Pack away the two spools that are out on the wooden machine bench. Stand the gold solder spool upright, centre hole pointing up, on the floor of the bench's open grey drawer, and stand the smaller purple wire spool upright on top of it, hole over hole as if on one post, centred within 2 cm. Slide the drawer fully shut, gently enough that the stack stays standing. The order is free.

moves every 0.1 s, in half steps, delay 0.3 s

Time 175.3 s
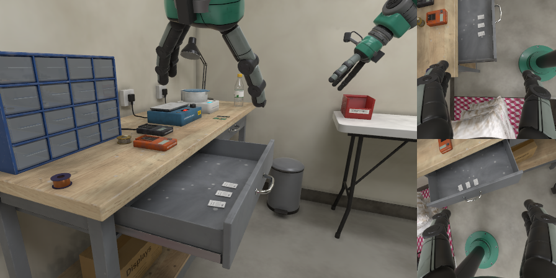C517 R601512451444581519555519582126t500425646i512574647m488574647e674415404 L500507341508585552588519456126t500575645i512426647m488426647e542422273

hold
R494502501t500506500i500494500m500494500
R484502501502500500500t500512500i500489500m500489500
R465506501503498503500t500511500i500489500m500489500
R444510502505498503500t500510499i500490499m500490499
R421516506507496504500t500507500i500489500m500489500
R403520506509496506500t500506500i500489500m500489500
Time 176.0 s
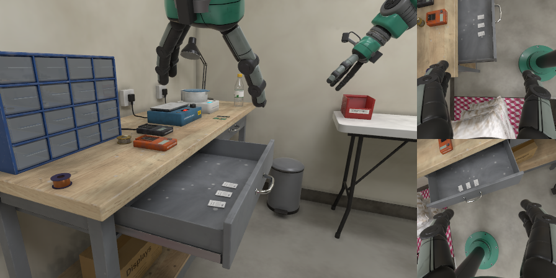C517 R598512451444581519554518582115t500434646i512565647m488565647e673415405 L500507341508585552588519456126t500575645i512426647m488426647e542422273

R392522506510496508500t500505500i500488500m500488500
R389522503510496508500t500506500i500496500m500496500
R387524502513496507500t500507500i500496500m500496500
R387522502513496507500t500508500i500497500m500497500
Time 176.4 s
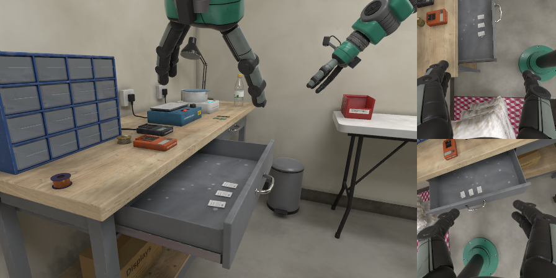C517 R581516453441578521552516584093t500442646i512553647m488553647e663417411 L500507341508585552588519456126t500575645i512426647m488426647e542421273

R386522506512496509500t500505501i500492500m500492500
R386522506510496508500t500499500i500498500m500498500
R386520506512496509500t500502500
R387524502512494509500t500511499i500493500m500493500
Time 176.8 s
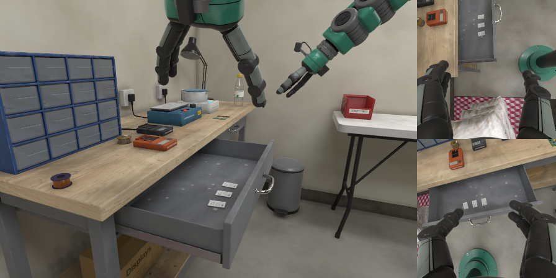C517 R555521454437574525548511587077t500451646i512546647m488546647e639424419 L500507341507585552588519456126t500575645i512426647m488426647e542421273

R387520504512496511500t500502499i500501500m500501500
R386522506512496509500
R389522505512496509500t500496500
R386524506512496509500
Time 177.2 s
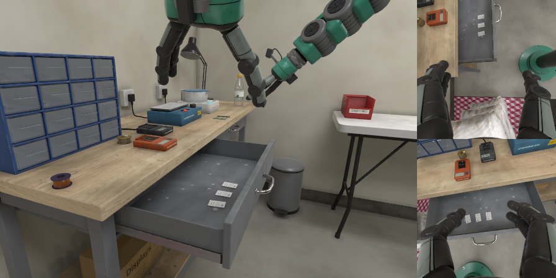C517 R535525455433569527544507590069t500456646i512542647m488542647e625429422 L500507341507585552588519456126t500575645i512426647m488426647e542421273

R388522507510496508500
R388522507512496509500
R388520507512496511500
R388522507512496509500
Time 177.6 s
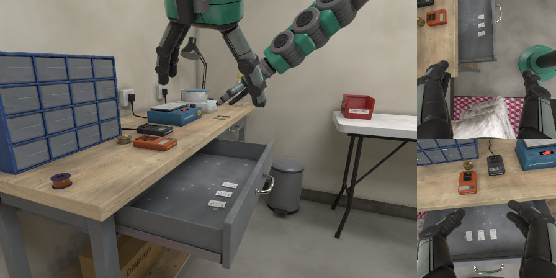C517 R511529456429564530541503591075t500453646i512545647m488545647e606438424 L500507341507585552588519456126t500575645i512426647m488426647e542421273

R388522507512494509500
R386522506512496509500
R390524509510496508500
R390524509510496508500
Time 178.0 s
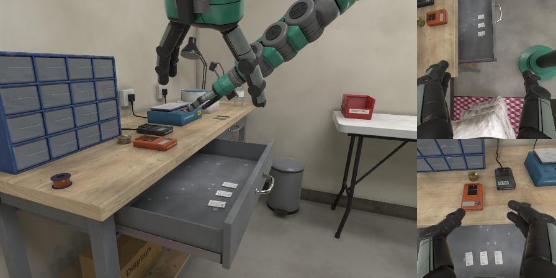C517 R488534457426559531537498593075t500453646i512545647m488545647e587449423 L500507341507585552588519456126t500575645i512426647m488426647e542421273

R408524511510496508500
R435516507509498508500
R460512506507500506500
R464504505505500505500
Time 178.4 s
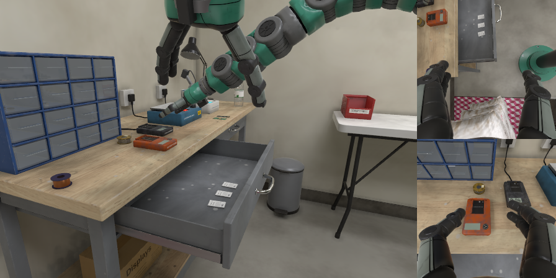C517 R463539459422553532534493594075t500453646i512545647m488545647e566466419 L500507341507585552588519456126t500575645i512426647m488426647e542421273

R464510505505500503500
R464508507505500503500e471528492
R464512507505500503500e465520501
R457518509505498505500e462528504
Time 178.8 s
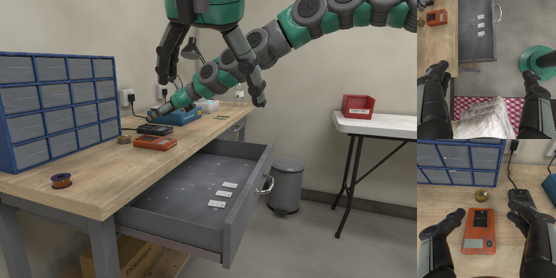C517 R456541460420550533533491594075t500453646i512545647m488545647e562472417 L500507341508585552588519456126t500575645i512426647m488426647e542422273

R450524506503496505500e462544506 L500500500
R444522504503496505500e464554505
R442518504505496505500 L500500500
R443526506507496506500
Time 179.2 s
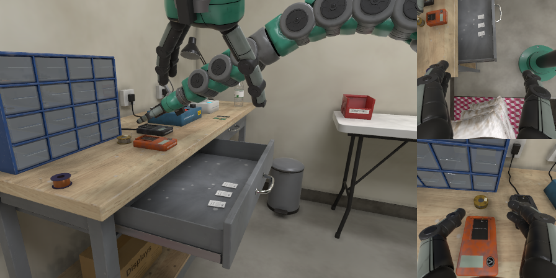C517 R448544462420548535533488594075t500453646i512545647m488545647e555477417 L500507341508585552588519456126t500575645i512426647m488426647e542421273

R453518510507496508500
R466518507
R480508506e494528511
R489504502502500502500e498516508 L500500500
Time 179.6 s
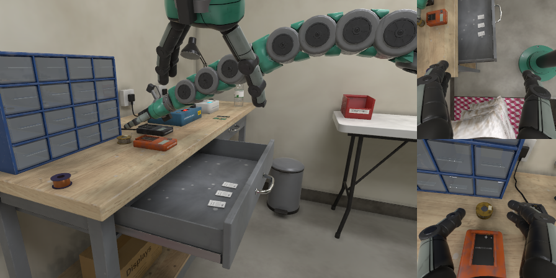C517 R435549464417544534531485594075t500453646i512545647m488545647e546493418 L500507342508585552588519456126t500575645i512426647m488426647e542422273

R495502503
hold
hold
R502500500 L500500500
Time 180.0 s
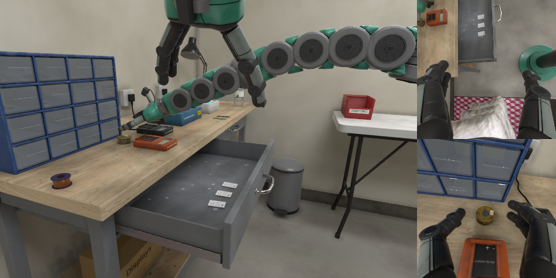C517 R432550464416543534531485594075t500453646i512545647m488545647e545497419 L500507341508585552588519456126t500575645i512426647m488426647e542422273

hold
Rt500501500i500499500m500499500
R498504502
R493510503500500498500t500511499i500492499m500492499
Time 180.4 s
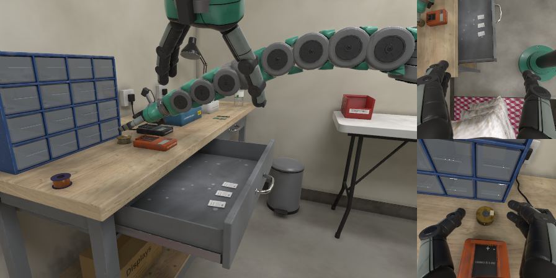C517 R432550464416543534531485594075t500453646i512545647m488545647e545497419 L500507341508585552588519456126t500575645i512426647m488426647e542422273

R486524507499500496500t500503500i500497500m500497500
R481538512499500494500t500508500i500494500m500494500
R477542513499500496500t500498500i500500501m500500501
R479544512499502496500
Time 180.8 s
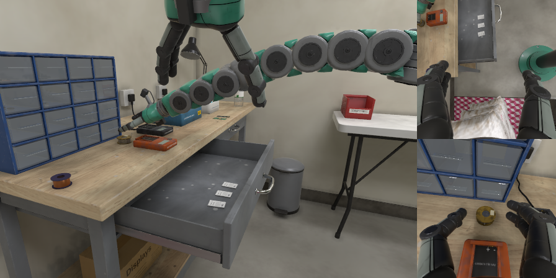C517 R431551464417544534530484594066t500458645i512542646m488542646e545498419 L500507341508585552588519456126t500575645i512426647m488426647e542422273

R482534508i500501500m500501500e489582502
R487524505t500499500e493568496
R493518505500500502500e495550495
R496508501e495532493
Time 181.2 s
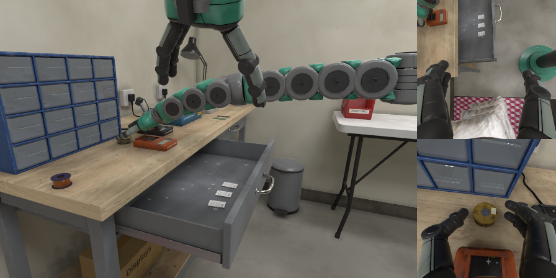C517 R427560467419548534530484594065t500458645i512541647m488541647e542513422 L500507341508585552588519456126t500575645i512426647m488426647e542422273

Re495520493
hold
hold
hold
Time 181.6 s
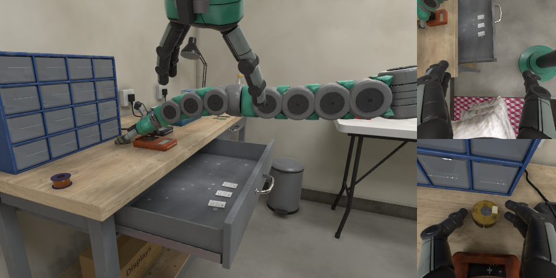C517 R426563468419548534531485594065t500458645i512540647m488540647e541525422 L500507341508585552588519456126t500575645i512426647m488426647e542422273

hold
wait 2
R500500500
Re496514489
Re496514489
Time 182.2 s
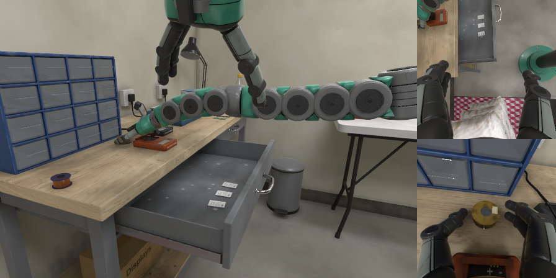C517 R425563468419547534531485594065t500458645i512540647m488540647e541525421 L500507341508585552588519456126t500575645i512426647m488426647e542422273

Re496512491
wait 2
Re498522491
Re496520489
Re496516489
hold
R498500500t500505500i500496500m500496500
R498500498t500510500i500490500m500490500
Rt500512500i500488500m500488500
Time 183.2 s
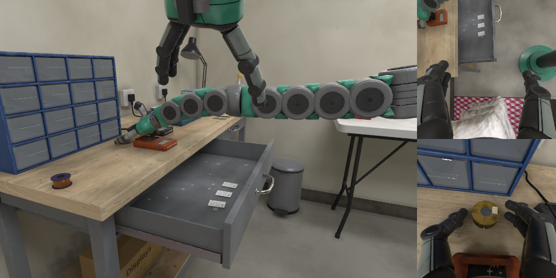C517 R426563468419547534531485594065t500458645i512540647m488540647e541525422 L500507341508585552588519456126t500575645i512426647m488426647e542422273

R500500502t500501500i500499500m500499500
R500502500t500505499i500496499m500496499
Rt500509498i500494498m500493498
Rt500515497i500489498m500488498
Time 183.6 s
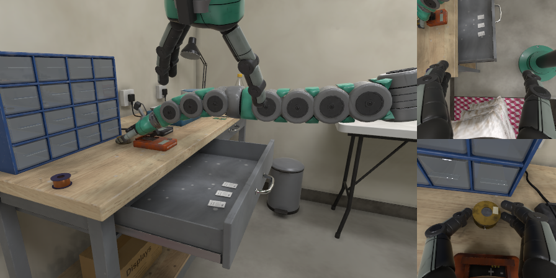C517 R425563467419547534531485594047t500467645i512532647m488532647e541526421 L500507341508585552588519456126t500575645i512426647m488426647e542422273

R500500500m500489498
Rt500512498i500493499m500487498
Ri500495499m500484497
R500496500
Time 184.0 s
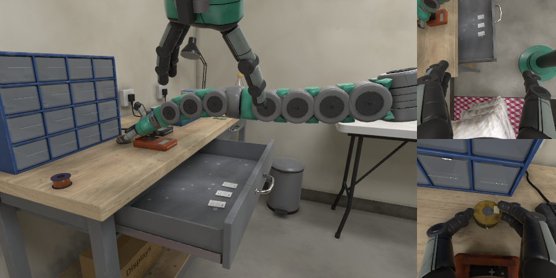C517 R425563467419547534531485594041t500471645i512525645m488532647e541526421 L500507341508585552588519456126t500575645i512426647m488426647e542422273

R500488500t500512497i500497500m500483497e497478495
R500476498
R506464493
R510460490t500510497m500485497
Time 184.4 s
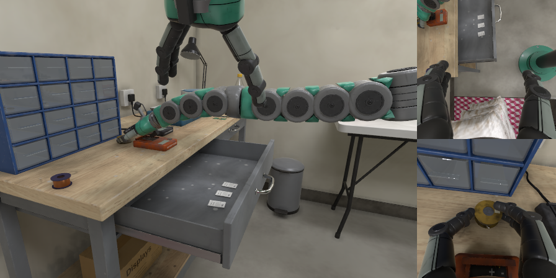C517 R425562467419547534531485594037t500472645i512519644m488533647e541524421 L500507341508585552588519456126t500575645i512426647m488426647e542422273

R511452486500498498500t500509498i500501500m500486497
R518462481498494498500t500507498i500502500
R530466474498490500500i500503501m500487498
R535472469500488498500
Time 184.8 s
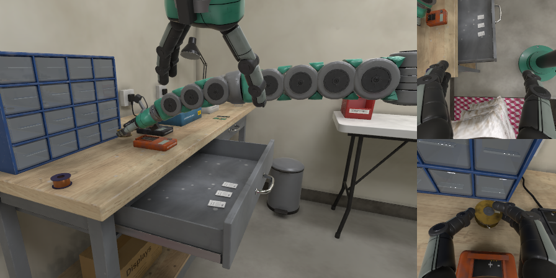C517 R426556466418547534531485594036t500472645i512518645m488533647e541512419 L500507341508585552588519456126t500575645i512426647m488426647e542422273

R535484469500486498500t500508498i500501500m500485497
R533494470498486498500t500509498 L500500500
R534504473498486498500i500499500
R533500468498484500500m500485497
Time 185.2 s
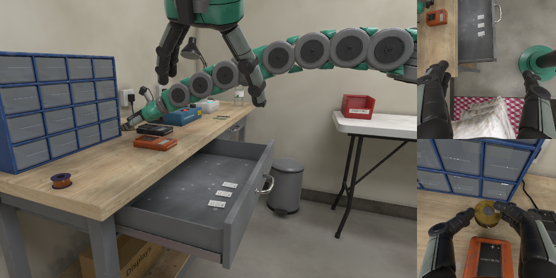C517 R432548460416546529525484596038t500472645i512521645m488533647e546496420 L500507341508585552588519456126t500575645i512426647m488426647e542422273

R533500468498484500500e555516528
R536502465498482500500e558518527
R539500461498480500500e560522525
R541502460498480502500t500508498i500501500m500487497e564526528
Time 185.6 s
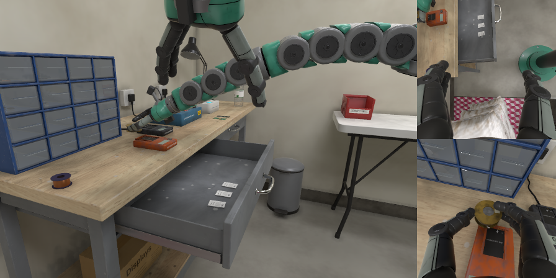C517 R440549455415547522516484597037t500472645i512520645m488533647e554492424 L500507341508585552588519456126t500575645i512426647m488426647e542422273

R539502459498482502500t500507498m500488497
R529502467498484500500i500502500m500488498
R519498477498488500500i500501500m500486497
R514500483498490502500t500509498i500499500e522510513
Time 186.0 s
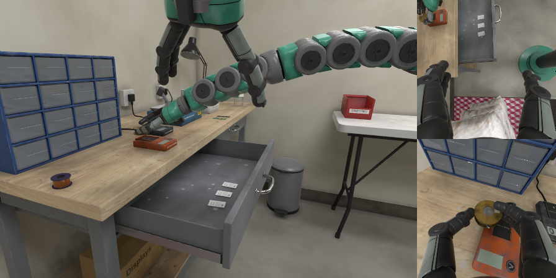C517 R448549447413547513505484598038t500472645i512520645m488533647e566494427 L500507341508585552588519456126t500575645i512426647m488426647e542422273

R514502481498492502500t500511498m500484497e514498503
R514502483498492500500t500511497i500498499e507486495
R511500486498494500500e503480488
R513502486498494500500t500509498m500486497e499476485
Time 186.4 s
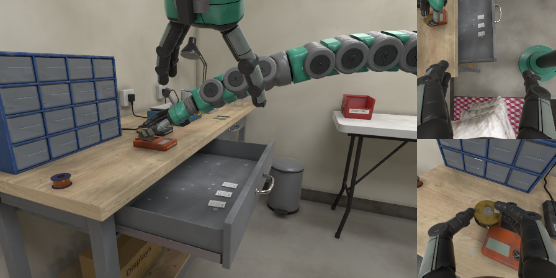C517 R452550442412547506498484599038t500471645i512521645m488533647e572497429 L500507341508585552588519456126t500575645i512426647m488426647e542422273

R513500486500494498500t500508498i500501500m500487497e498474481
R513498488500494500500e498474479
R513498488500496500500m500486497e496476479
R513498488500496500500m500485497e497476477
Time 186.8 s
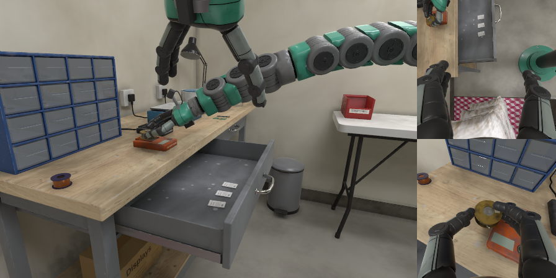C517 R455550439412547502494485599037t500472645i512519644m488533647e574492426 L500507341508585552588519456126t500575645i512426647m488426647e542422273

R513498486500494498500e497476477
R523500480500492498500e498474471
R539500463500486500500e501464455
R554500450500478500500e502460441
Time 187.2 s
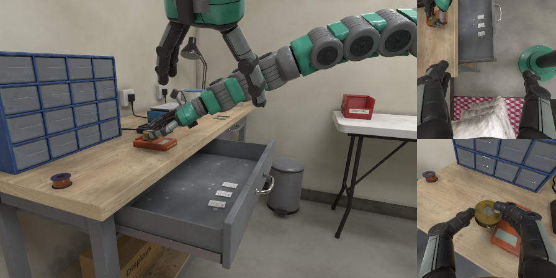C517 R458550437412547499491485598037t500472645i512520644m488533647e574489423 L500507341508585552588519456126t500575645i512426647m488426647e542422273

R563500444500474500500e499458438
R573500438500472498500e496456440
R577506428500468498500e497460456
R577520425499464496500t500510498m500485497e497470485
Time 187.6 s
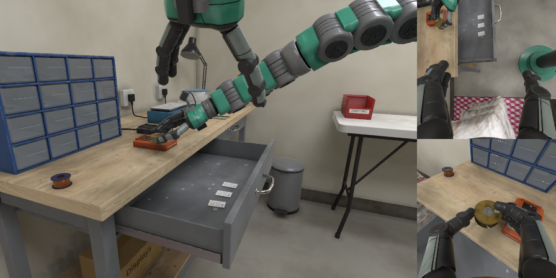C517 R466550429412546489480484597038t500472645i512520645m488533647e575484414 L500507341508585552588519456126t500575645i512426647m488426647e542422273

R570540429499460496500e495488523
R555560442498458498500e494518556
R537578461498460498500t500509498e490542584
R519586477498462498500m500487497
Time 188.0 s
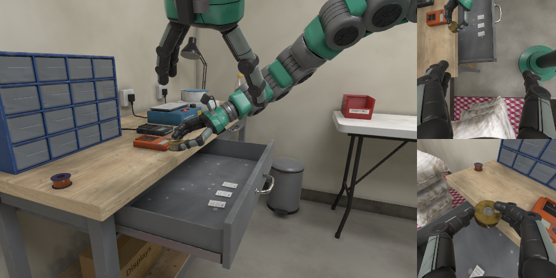C517 R482552415416546471459484590037t500472645i512520645m488533647e574477405 L500507341508585552588519456126t500575645i512426647m488426647e542422273

R508590491498466498500t500508498
R502586498498472498500t500507498
R498580502498476500500e491582592
R495578505500478500500i500501501m500486497e482580582
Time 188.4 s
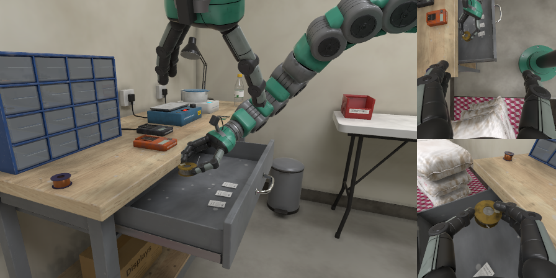C517 R488570408429547448435484574037t500472646i512520645m488533647e573488423 L500507341508585552588519456126t500575645i512426647m488426647e542422272

R492584507500478500500t500509498i500500501m500486497e476588575
R494590507500478500500e474596562
R496582507500482500500t500510498i500499500m500485497e480588545
R498566508500490500500m500486497
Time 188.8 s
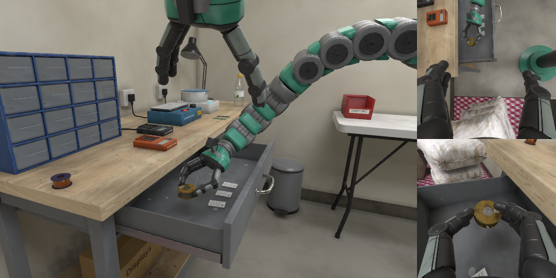C517 R487586408439547437424485563038t500471645i512521645m488532647e570505440 L500507341507585552588519456126t500575645i512426647m488426647e542422273

R497542505502496500500t500509498m500487498
R500534502t500508498i500501500m500488498
R498520502t500507499m500489498 L500500500
R498512502500500500500t500506499i500502500
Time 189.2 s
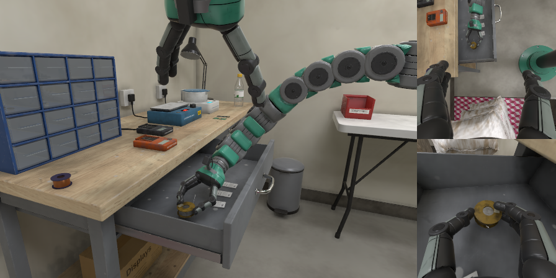C517 R486598409445547431418485555038t500471646i512520645m488532647e567518447 L500507341508585552588519456126t500575645i512426647m488426647e542422273

hold
Rm500488497
Rt500507498
Rt500508498i500499500m500487497
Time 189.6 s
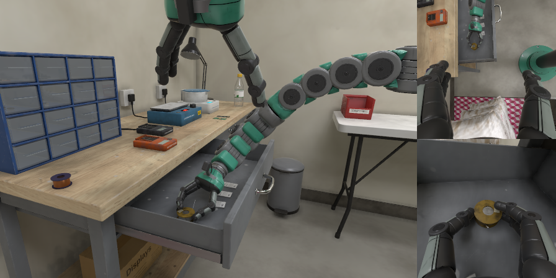C517 R486601409445547431418484555039t500471646i512521645m488532647e567523447 L500507341508585552588519456126t500575645i512426647m488426647e542422273

Rt500507498m500490498 Lt500498500i500502500m500502500
Rt500503500i500499500m500496500 Lt500492500i500508500m500508500
R500502500t500499500i500501500m500501500 Lt500488500i500512500m500512500
R500500500i500502500m500501500 Lt500489500i500511500m500511500
Rt500498500i500503500m500502500 Lt500491500i500511500m500511500
R500498500t500497500i500504500m500502500 Lt500493500i500511500m500511500
R500498500t500494500i500507500m500505500 Lt500495500i500511500m500511500
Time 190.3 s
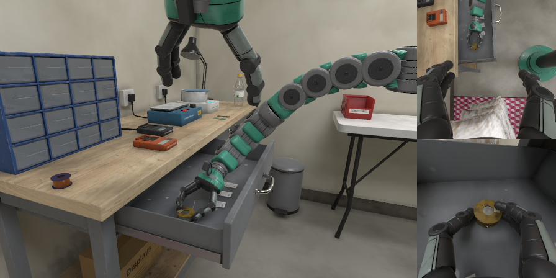C517 R486601409445547431418485555041t500470646i512522645m488534647e567523447 L500507341508585552588519456109t500564646i512437647m488437647e542422273

R500496500t500490500i500515501m500510500 L493502503500498500500t500495500i500511500m500511500
R500496500t500486500i500519501m500514500 L487504505500494500500t500494500i500511500m500511500
R500488500t500488500i500517501 L475510513500486498500t500492500i500504500m500504500
R502480498i500511500m500506499 L463514521500478498500t500491500i500505500m500505500
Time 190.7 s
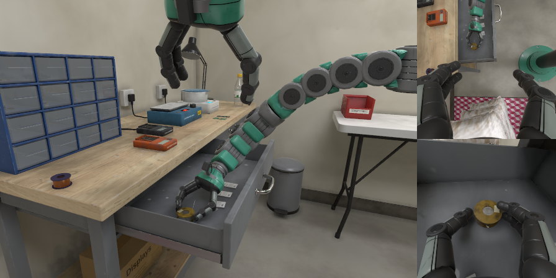C517 R486601409445547431418485555049t500466646i512527645m488537647e567522447 L500507341508585552588519456091t500557646i512448647m488448647e542422273

R507460497500502498500m500500499 L447520528498472498500t500491500i500504500m500504500
R509440496500506498500 L438522532498468498500t500501500i500502500m500502500
R509426494499512496500m500499500e511412468 L438522534498466498500t500490499i500511499m500511499
R509422496497518493500e512404453 L444524531500468498500t500499500i500501500m500501500
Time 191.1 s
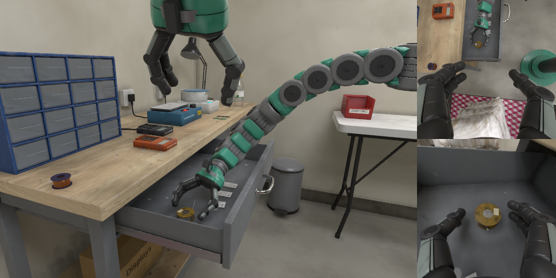C517 R486598409445547431418485555077t500453646i512545647m488548647e567520447 L493509345503585553592518466075t500548646i512456647m488456647e540423276

R511424494498522491500e509398440 L449522530500470498500t500497500
R509418494500524490500e505392429 L447520530500470498500t500500499
R509418494500526490500 L445518529500470500500t500499500
R511416496498528489500 L440522530500468500500
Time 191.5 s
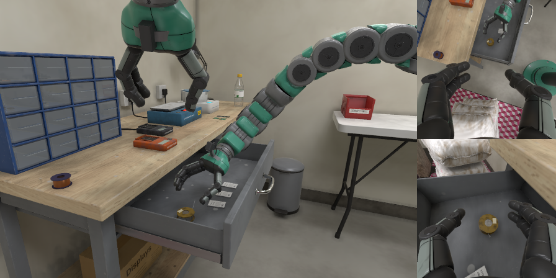C517 R488583408439548437424487564077t500452646i512546646m488547646e568503440 L481514351494585552598514487063t500543646i512462647m488462647e534425285

R515414497499532487500 L436524533498466498500
R522414505499534487500 L431524534498462498500
R530418515499536487500 L431526536498460498500
R538428524499536487500 L426528539500460500500
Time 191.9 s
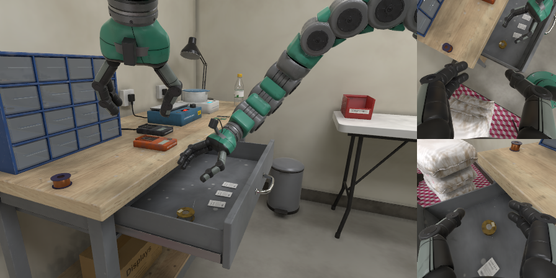C517 R491564408430553452440493580077t500452646i512547646m488547647e571476421 L467519358485586548599512511066t500542646i512459647m488459647e527429297

R544438532499536487500 L421530543500460500500
R554450544499536485500e547430461 L421536543498460498500
R562460554497536485500e549440474 L424534541500460498500
R568468564499536485500e550446484 L427540537500462498500
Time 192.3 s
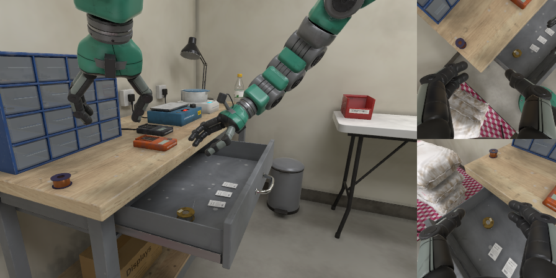C517 R498549413424558471462497593077t500452646i512547646m488547647e579458410 L451525366475587542593509537066t500542646i512459647m488459647e520436311

R569472568499536487500e553448493 L429538536500462500500
R572474566499536487500 L436544533498460500500
R572474566499536485500 L440542534500460500500
R571472568499538485500 L442548531500462498500
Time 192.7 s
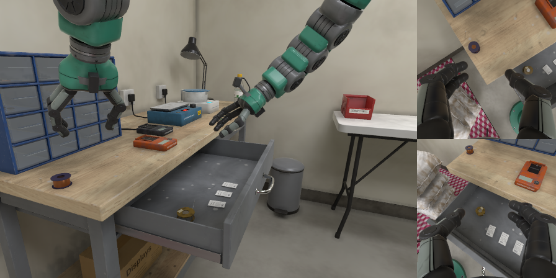C517 R510543424424563487484500599077t500452646i512547646m488547647e587449406 L438531372469588535582507557066t500542646i512459647m488459647e514444321

R573474569499538485500 L447546528500462498500
R571476568499538487500 L456542523500466500500
R569474568499536487500e546462506 L466534517500472502500
R563478560499532487500e538468504 L477528511500480500500
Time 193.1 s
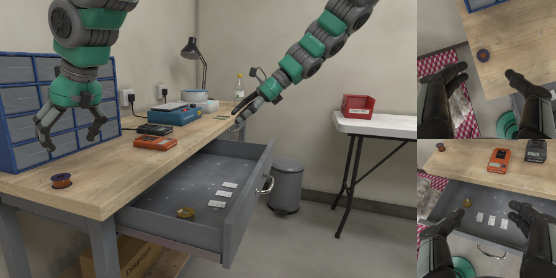C517 R525537439428569506510502600077t500452646i512547646m488547647e598439406 L425540378463590524564505577066t500542646i512459647m488459647e506458332

R551482550500528490500e535474509 L484518509500486500500
R537488537500522492500e528482512 L489514504500492500500
R524492523499514494500e517488508 L493504503502496502500
R513494515501508496500
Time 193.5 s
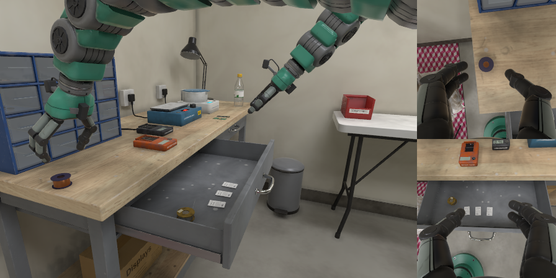C517 R538532452437574521532501595077t500452646i512547646m488547647e608431408 L419547382461590517549505587066t500542646i512459647m488459647e501470338

R509498508500504498500
hold
hold
hold
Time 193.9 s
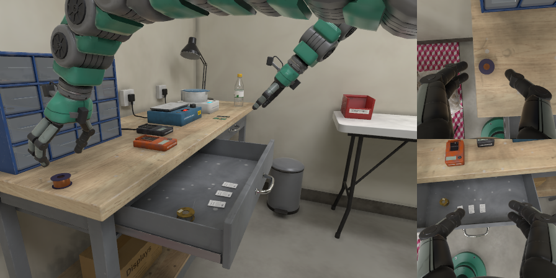C517 R543531457441576526541500591077t500452646i512547646m488547647e613428410 L418548382460590516547505588066t500542646i512459647m488459647e500473339

L498508500t500495500i500505500m500505500
L496518501
L493536503t500499500i500501500m500501500
L491550504t500492498i500507499m500507499
L489556504t500499500i500501500m500501500
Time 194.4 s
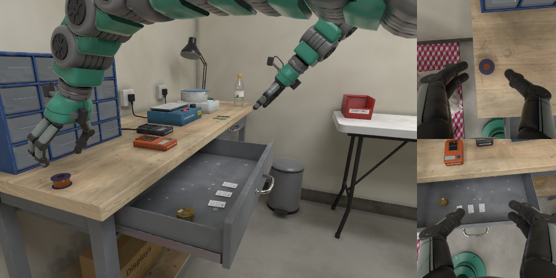C517 R543531457441577526541500591077t500452646i512547646m488547647e612429410 L417549382460590516547505588060t500539646i512462647m488462647e499474339

L489552504t500493499i500505499m500505499
L491540502t500502500i500499500m500499500
L496526501t500502500
L498516502
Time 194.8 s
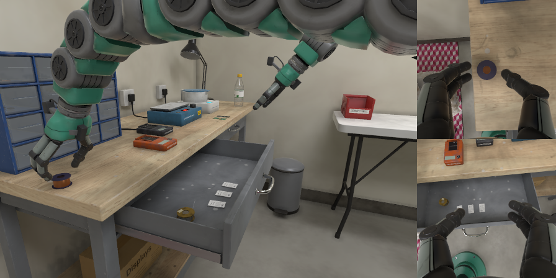C517 R543531457441577526541500591077t500452646i512547646m488547647e612429410 L416558383460590516547505588053t500535645i512465647m488465647e497480340

L500510502
L500506500i500499500m500499500
hold
hold
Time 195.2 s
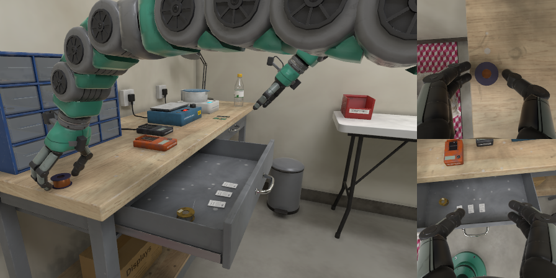C517 R543531457441577526541500591077t500452646i512547646m488547647e612429410 L414563383460590517547505588055t500537645i512465646m488465646e496486341

hold
Lt500495500i500505500m500505500
Lt500489500i500511500m500511500
Lt500488500i500512500m500512500
Lt500492500i500507500m500507500
Lt500497499
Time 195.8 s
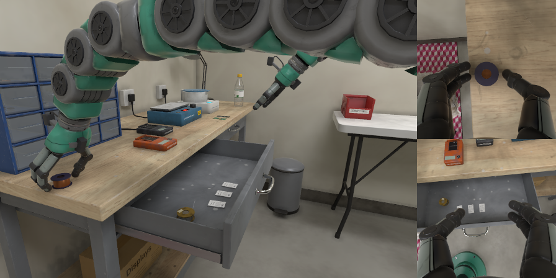C517 R543531457441577526541500591077t500452646i512547646m488547647e612429410 L414564383460590517547505588054t500536645i512465646m488465646e496486341

Lt500493498i500505499m500505499
Lt500488496i500508497m500509497
hold
Lt500487496i500510497m500511497
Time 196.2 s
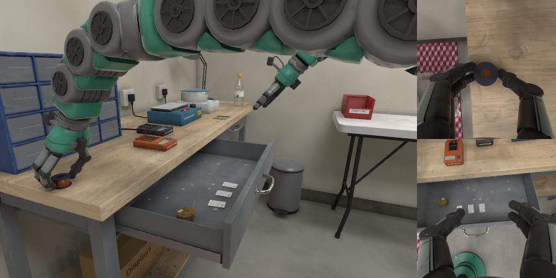C517 R543531457441577526541500591077t500452646i512547646m488547647e612429410 L414564383460590517547505588036t500527646i512474647m488473647e496486341

Li500509498
hold
hold
hold
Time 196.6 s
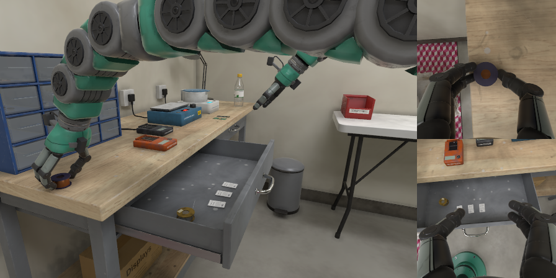C517 R543531457441577526541500591077t500452646i512547646m488547647e612429410 L414564383460590517547505588034t500526645i512475646m488474646e496486341

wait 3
L500496500
L502486500
L508468502
L515448505
L529438510500502500500
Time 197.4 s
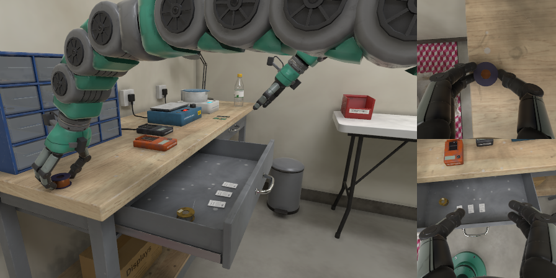C517 R543531457441577526541500591077t500452646i512547646m488547647e612429410 L414564383460590517547505588034t500526645i512475646m488475646e496486341

L546442514498506500500
L567462520498512498500
L588480527498518498500
L602496530500522498500
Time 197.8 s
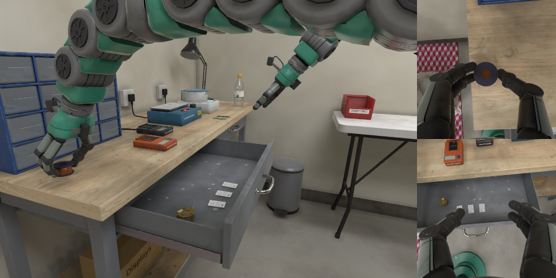C517 R543531457441577526541500591077t500452646i512547646m488547647e612429410 L418555384459590517547505588034t500526645i512475646m488475646e499477341

L608500531500524500500
L609502534498524498500
L609502534498524498500
L607500533498524498500
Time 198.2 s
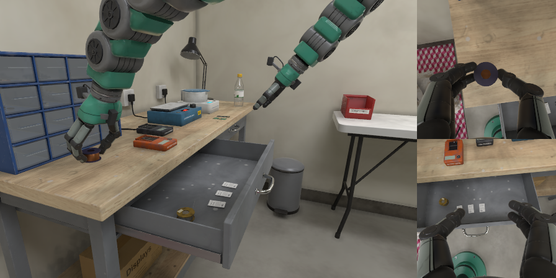C517 R543531457441577526541500591077t500452646i512547646m488547647e612429410 L434550389461590521557505582034t500526645i512476646m488475646e511463343

L607504533498524498500
L609506534498526498500
L607512535500526498500
L596532531498528498500
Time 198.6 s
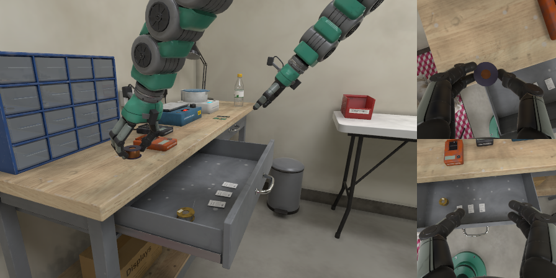C517 R543531457441577526541500591077t500452646i512547646m488547647e612429410 L457550395465590527570506572034t500526645i512476646m488475646e525453346

L578550529498528498500
L554574524498528498500
L531594519500528498500
L510606510500528500500
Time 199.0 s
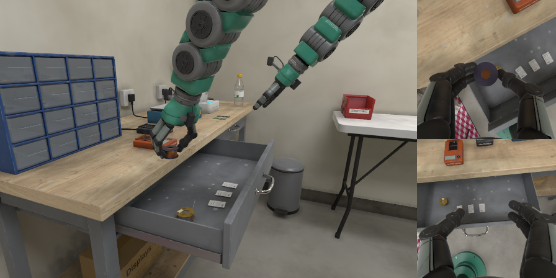C517 R543531457441577526541500591077t500452646i512547646m488547647e612429410 L478553402471590533581506558034t500526645i512476646m488475646e536449349

L497610503500524500500
L491600502500520500500
L489580502502516500500
L491558502502512500500
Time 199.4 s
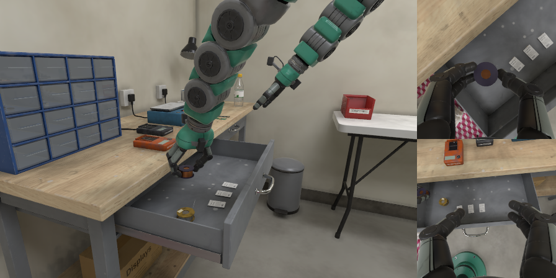C517 R543531457441577526541500591077t500452646i512547646m488547647e612429410 L486571406478590537591505541034t500526645i512476646m488475646e530460350

L491536502502508502500
L496524501
L498516498500502500500
L500508498500502500500
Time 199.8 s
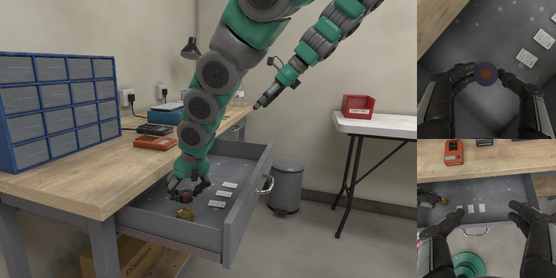C517 R543531457441577526541500591077t500452646i512547646m488547647e612429410 L484588407484590540596505529034t500526645i512476646m488475646e522475349

hold
hold
hold
L500506500
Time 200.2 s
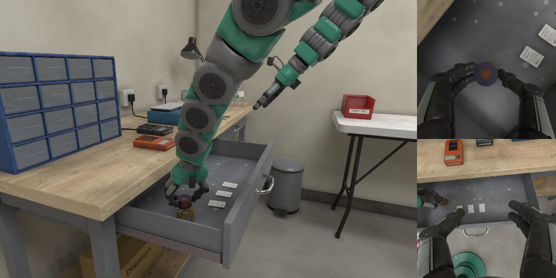C517 R543531457441577526541500591077t500452646i512547646m488547647e612429410 L484591407484590540596505526034t500526645i512476646m488475646e521479349

L500514500
L500518502
L500520502
L500518502
L500516500
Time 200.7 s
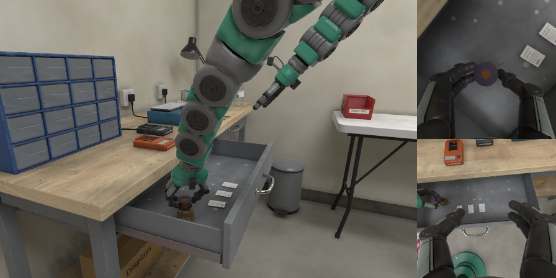C517 R543531457441577526541500591077t500452646i512547646m488547647e612429410 L484593407484590540596505526034t500526645i512476646m488475646e521481350

L500510502
L500506502
hold
hold
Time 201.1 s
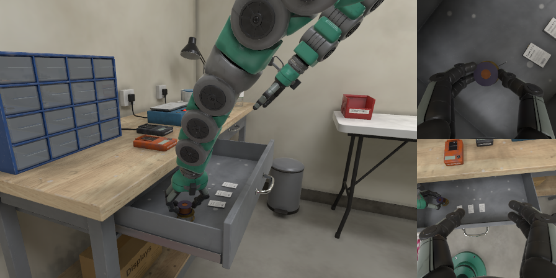C517 R543531457441577526541500591077t500452646i512547646m488547647e612429410 L484596407484590540596505526034t500526645i512476646m488475646e520483350

Lt500494498i500504499m500505499
L500500500t500499500i500501500m500501500
Lt500501500i500499500m500499500
Lt500501500i500498500m500498500
Lt500502500i500498500m500498500
Lt500503500i500497500m500497500
Lt500509500i500491500m500492500
Lt500513500i500487500m500488500
Lm500489500
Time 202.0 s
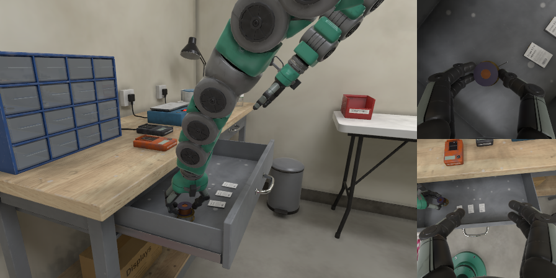C517 R543531457441577526541500591077t500452646i512547646m488547647e612429410 L484597407484590540596505526040t500529645i512473646m488472646e520484350

Li500493500
hold
hold
hold
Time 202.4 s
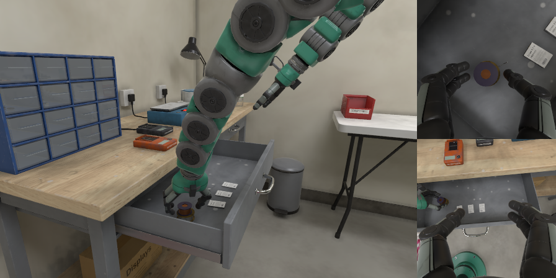C517 R543531457441577526541500591077t500452646i512547646m488547647e612429410 L484597407484590540596505526064t500541645i512460646m488460646e520484350

L500498500
L500496500
L500496500
L502492500
L502484498
L504468499
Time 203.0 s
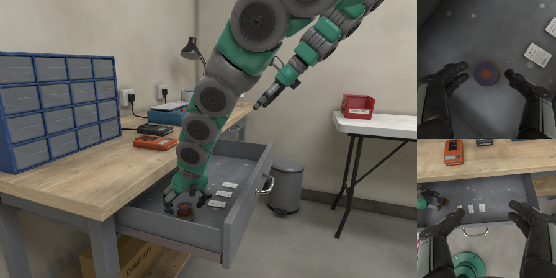C517 R543531457441577526541500591077t500452646i512547646m488547647e612429410 L484597407484590540596505526065t500542645i512460646m488459646e520484350

L509450498500498500500
L518432494500494498500
L529416490500490498500
L542406486500484498500
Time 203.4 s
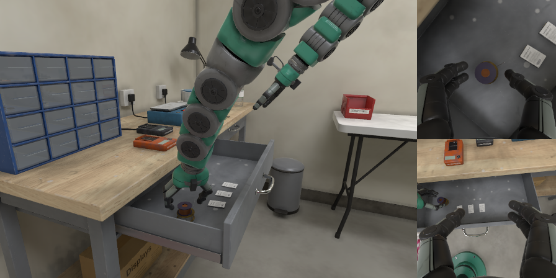C517 R543531457441577526541500591077t500452646i512547646m488547647e612429410 L485590407483590541596506527065t500542645i512460646m488459646e522478349

L557410482499478496500
L572422481499474496500
L589442478499474496500
L599464478501474496500
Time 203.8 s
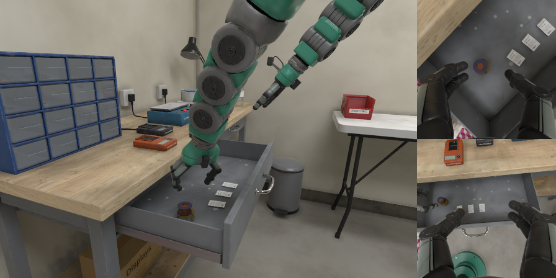C517 R543531457441577526541500591077t500452646i512547646m488547647e612429410 L491575405480590540593505535065t500542645i512460646m488459646e528465348

L607488478499476496500
L610500481499476496500
L610508481499478496500
L610512481499478496500
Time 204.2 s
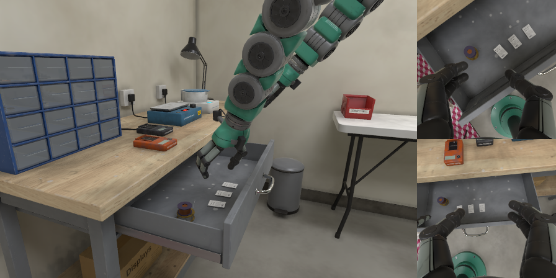C517 R543531457441577526541500591077t500452646i512547646m488547647e612429410 L509564400474590536585503552065t500542645i512460646m488459646e547449348

L602518483498478498500
L589532484498476498500
L565548491500476498500
L538568496500478498500
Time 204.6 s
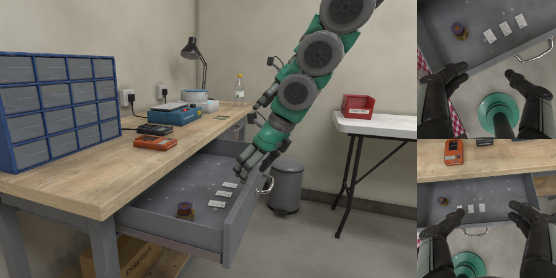C517 R543531457441577526541500591077t500452646i512547646m488547647e612429410 L531566396470590532576502565065t500542645i512460646m488459646e567446352

L516588499499480496500
L497588503498482498500
L487572505500486498500
L482550506502490500500
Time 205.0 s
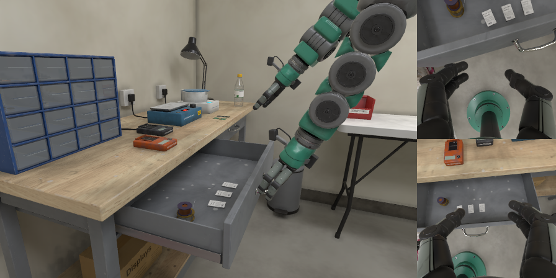C517 R543531457441577526541500591077t500452646i512547646m488547647e612429410 L542579394467591526563501577065t500542645i512460646m488459646e579456363

L480526508502494500500
L482510508
L489504506
L493500503
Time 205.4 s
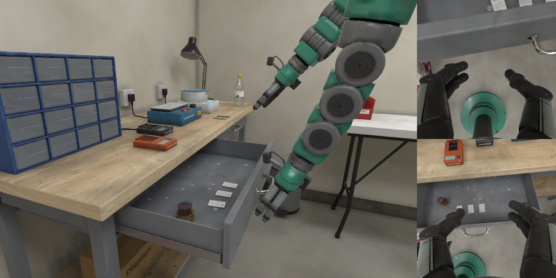C517 R543531457441577526541500591077t500452646i512547646m488547647e613429410 L540590395465591524557500582065t500542645i512460646m488459646e574465368

L498500502
hold
hold
hold
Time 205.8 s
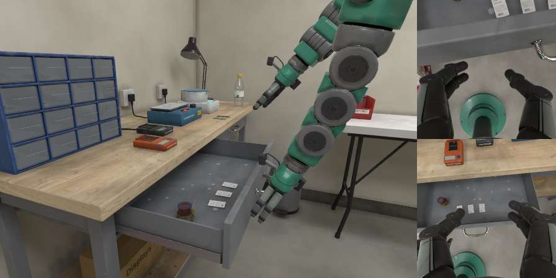C517 R543531457441577526541500591077t500452646i512547646m488547647e612429410 L538591396465591524557500582065t500542645i512460646m488459646e573466369

L493500503
L487500505502498502500
L478500508503498505500
L476500509505500505500
L466502513507500508500
L455502519508500512500e477518501
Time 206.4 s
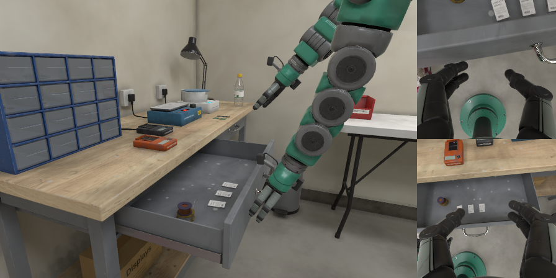C517 R543531457441577526541500591077t500452646i512547646m488547647e612429410 L536591397464590524556500583065t500542645i512460646m488459646e572467369

L442504524510502519500i500498501e471526502
L431504528515502524500e458534497
L424504531517500524500
L422504528517500526500
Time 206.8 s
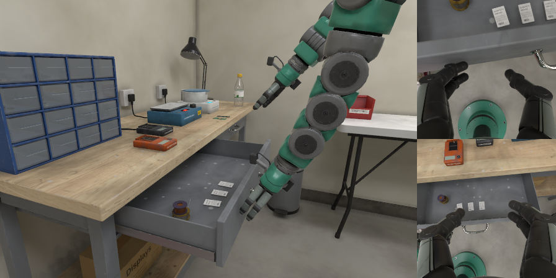C517 R543531457441577526541500591077t500452646i512547646m488547647e612429410 L530591399460587527556500583065t500542645i512460646m488459646e568469369

L422506530517500526500
L422504532519500527500
L422504532519500527500i500497500
L422504532519500527500
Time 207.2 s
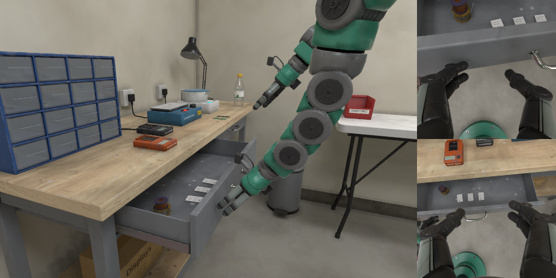C517 R543531457441577526541500591077t500452646i512547646m488547647e613429410 L512592406445574537556500583065t500542645i512460647m488459646e557480368

L422504532519500527500
L422506530517500526500
L422508530517500526500
L422504532517502526500i500497501
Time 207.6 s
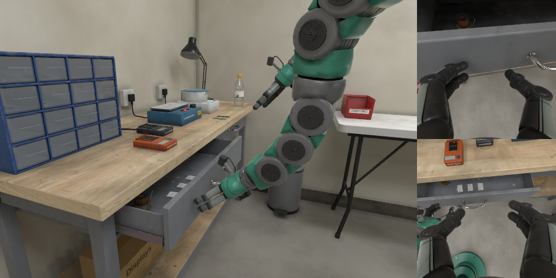C517 R543531457441577526541500591077t500452646i512547646m488547647e613428410 L496592413432558546556500583065t500542645i512460646m488459646e548492369

L427506527515502524500
L438504524514500519500i500497501
L451504520510500512500
L464504515507500508500
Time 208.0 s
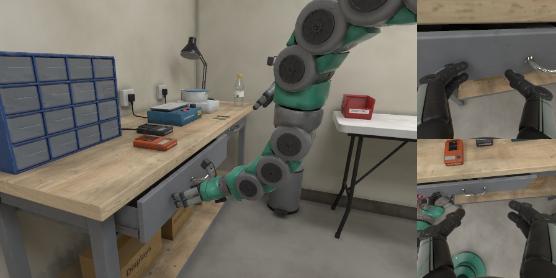C517 R543531457441577526541500591077t500452646i512547646m488547647e613428410 L480593420424539552556500583065t500542645i512459646m488459646e541506371

L473502511503500505500
L476502509
L478500510502500502500
L482502508i500498500
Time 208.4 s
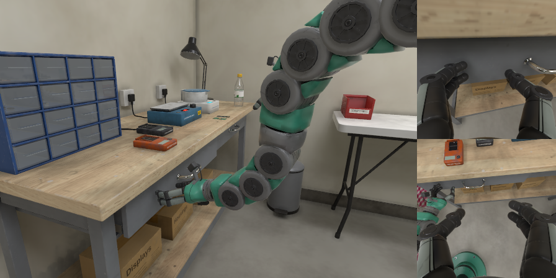C517 R543531457441577526541500591077t500452646i512547646m488547647e613428410 L471593423421530554556500583066t500542645i512459647m488459646e538512371

L487502505i500500499
L491500502i500502499
hold
Li500501500
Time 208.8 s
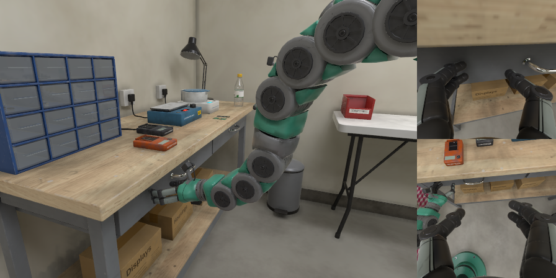C517 R543531457441577526541500591077t500452646i512547646m488547647e612429410 L466594425420527554556500583066t500542645i512457647m488459646e536515372

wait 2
L507498497t500506500i500495500m500494500
L518498494t500511500i500489500m500489500
L536496485t500511500i500489500m500489500
L554494479
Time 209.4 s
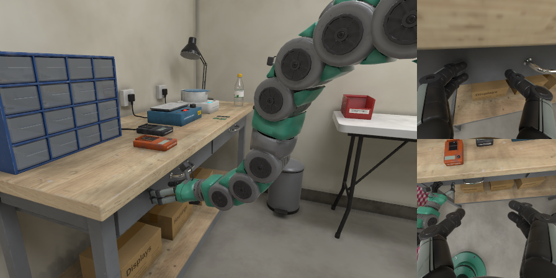C517 R543531457441577526541500591077t500452646i512547646m488547647e612429410 L465594425420528554556500583066t500542645i512459646m488459646e536515371

L571492472e540478504
L578488470
L572490470m500499500
L558490478
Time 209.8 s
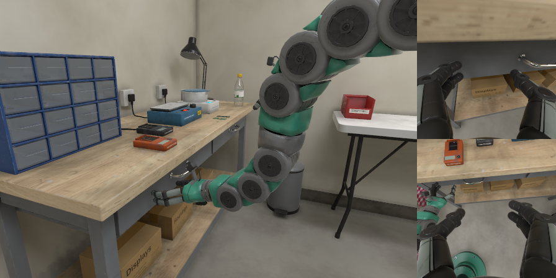C517 R543531457441577526541500591077t500452646i512547646m488547647e612429410 L473592422420528554556500583088t500553645i512448647m488448646e541511371

L540498484
L527498489
L516500493
L511500496
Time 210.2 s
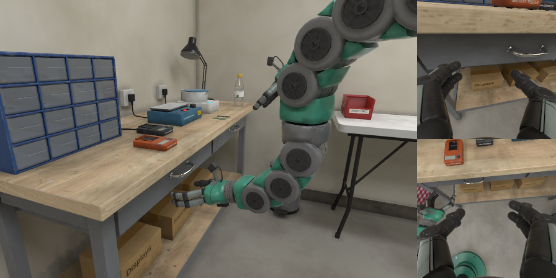C517 R543531457441577526541500591077t500452646i512547646m488547647e612429410 L487590416421528554556500583089t500553645i512447647m488447646e549508372

hold
hold
hold
hold
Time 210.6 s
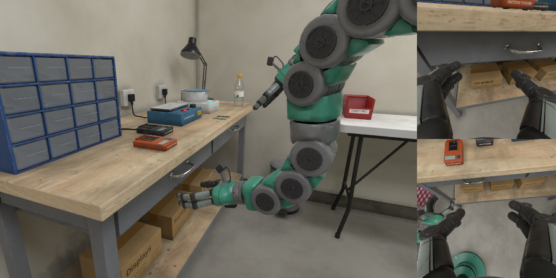C517 R543531457441577526541500591077t500452646i512547646m488547647e612429410 L490590415420528554556500583089t500553645i512447647m488447646e550508372

hold
hold
hold
hold
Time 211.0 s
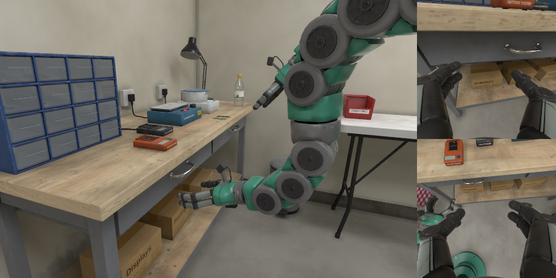C517 R543531457441577526541500591077t500452646i512547646m488547647e612429410 L490590415420528554556500583089t500553645i512447647m488447646e550508372

hold
hold
hold
hold
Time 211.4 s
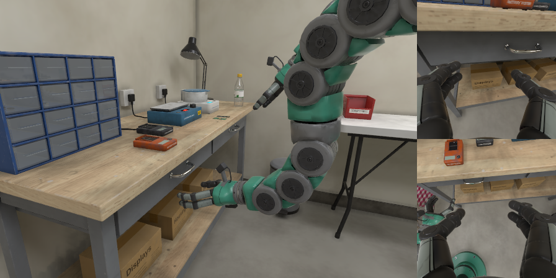C517 R543531457441577526541500591077t500452646i512547646m488547647e612429410 L490590415420528554556500583089t500553645i512447647m488447646e550508372

done
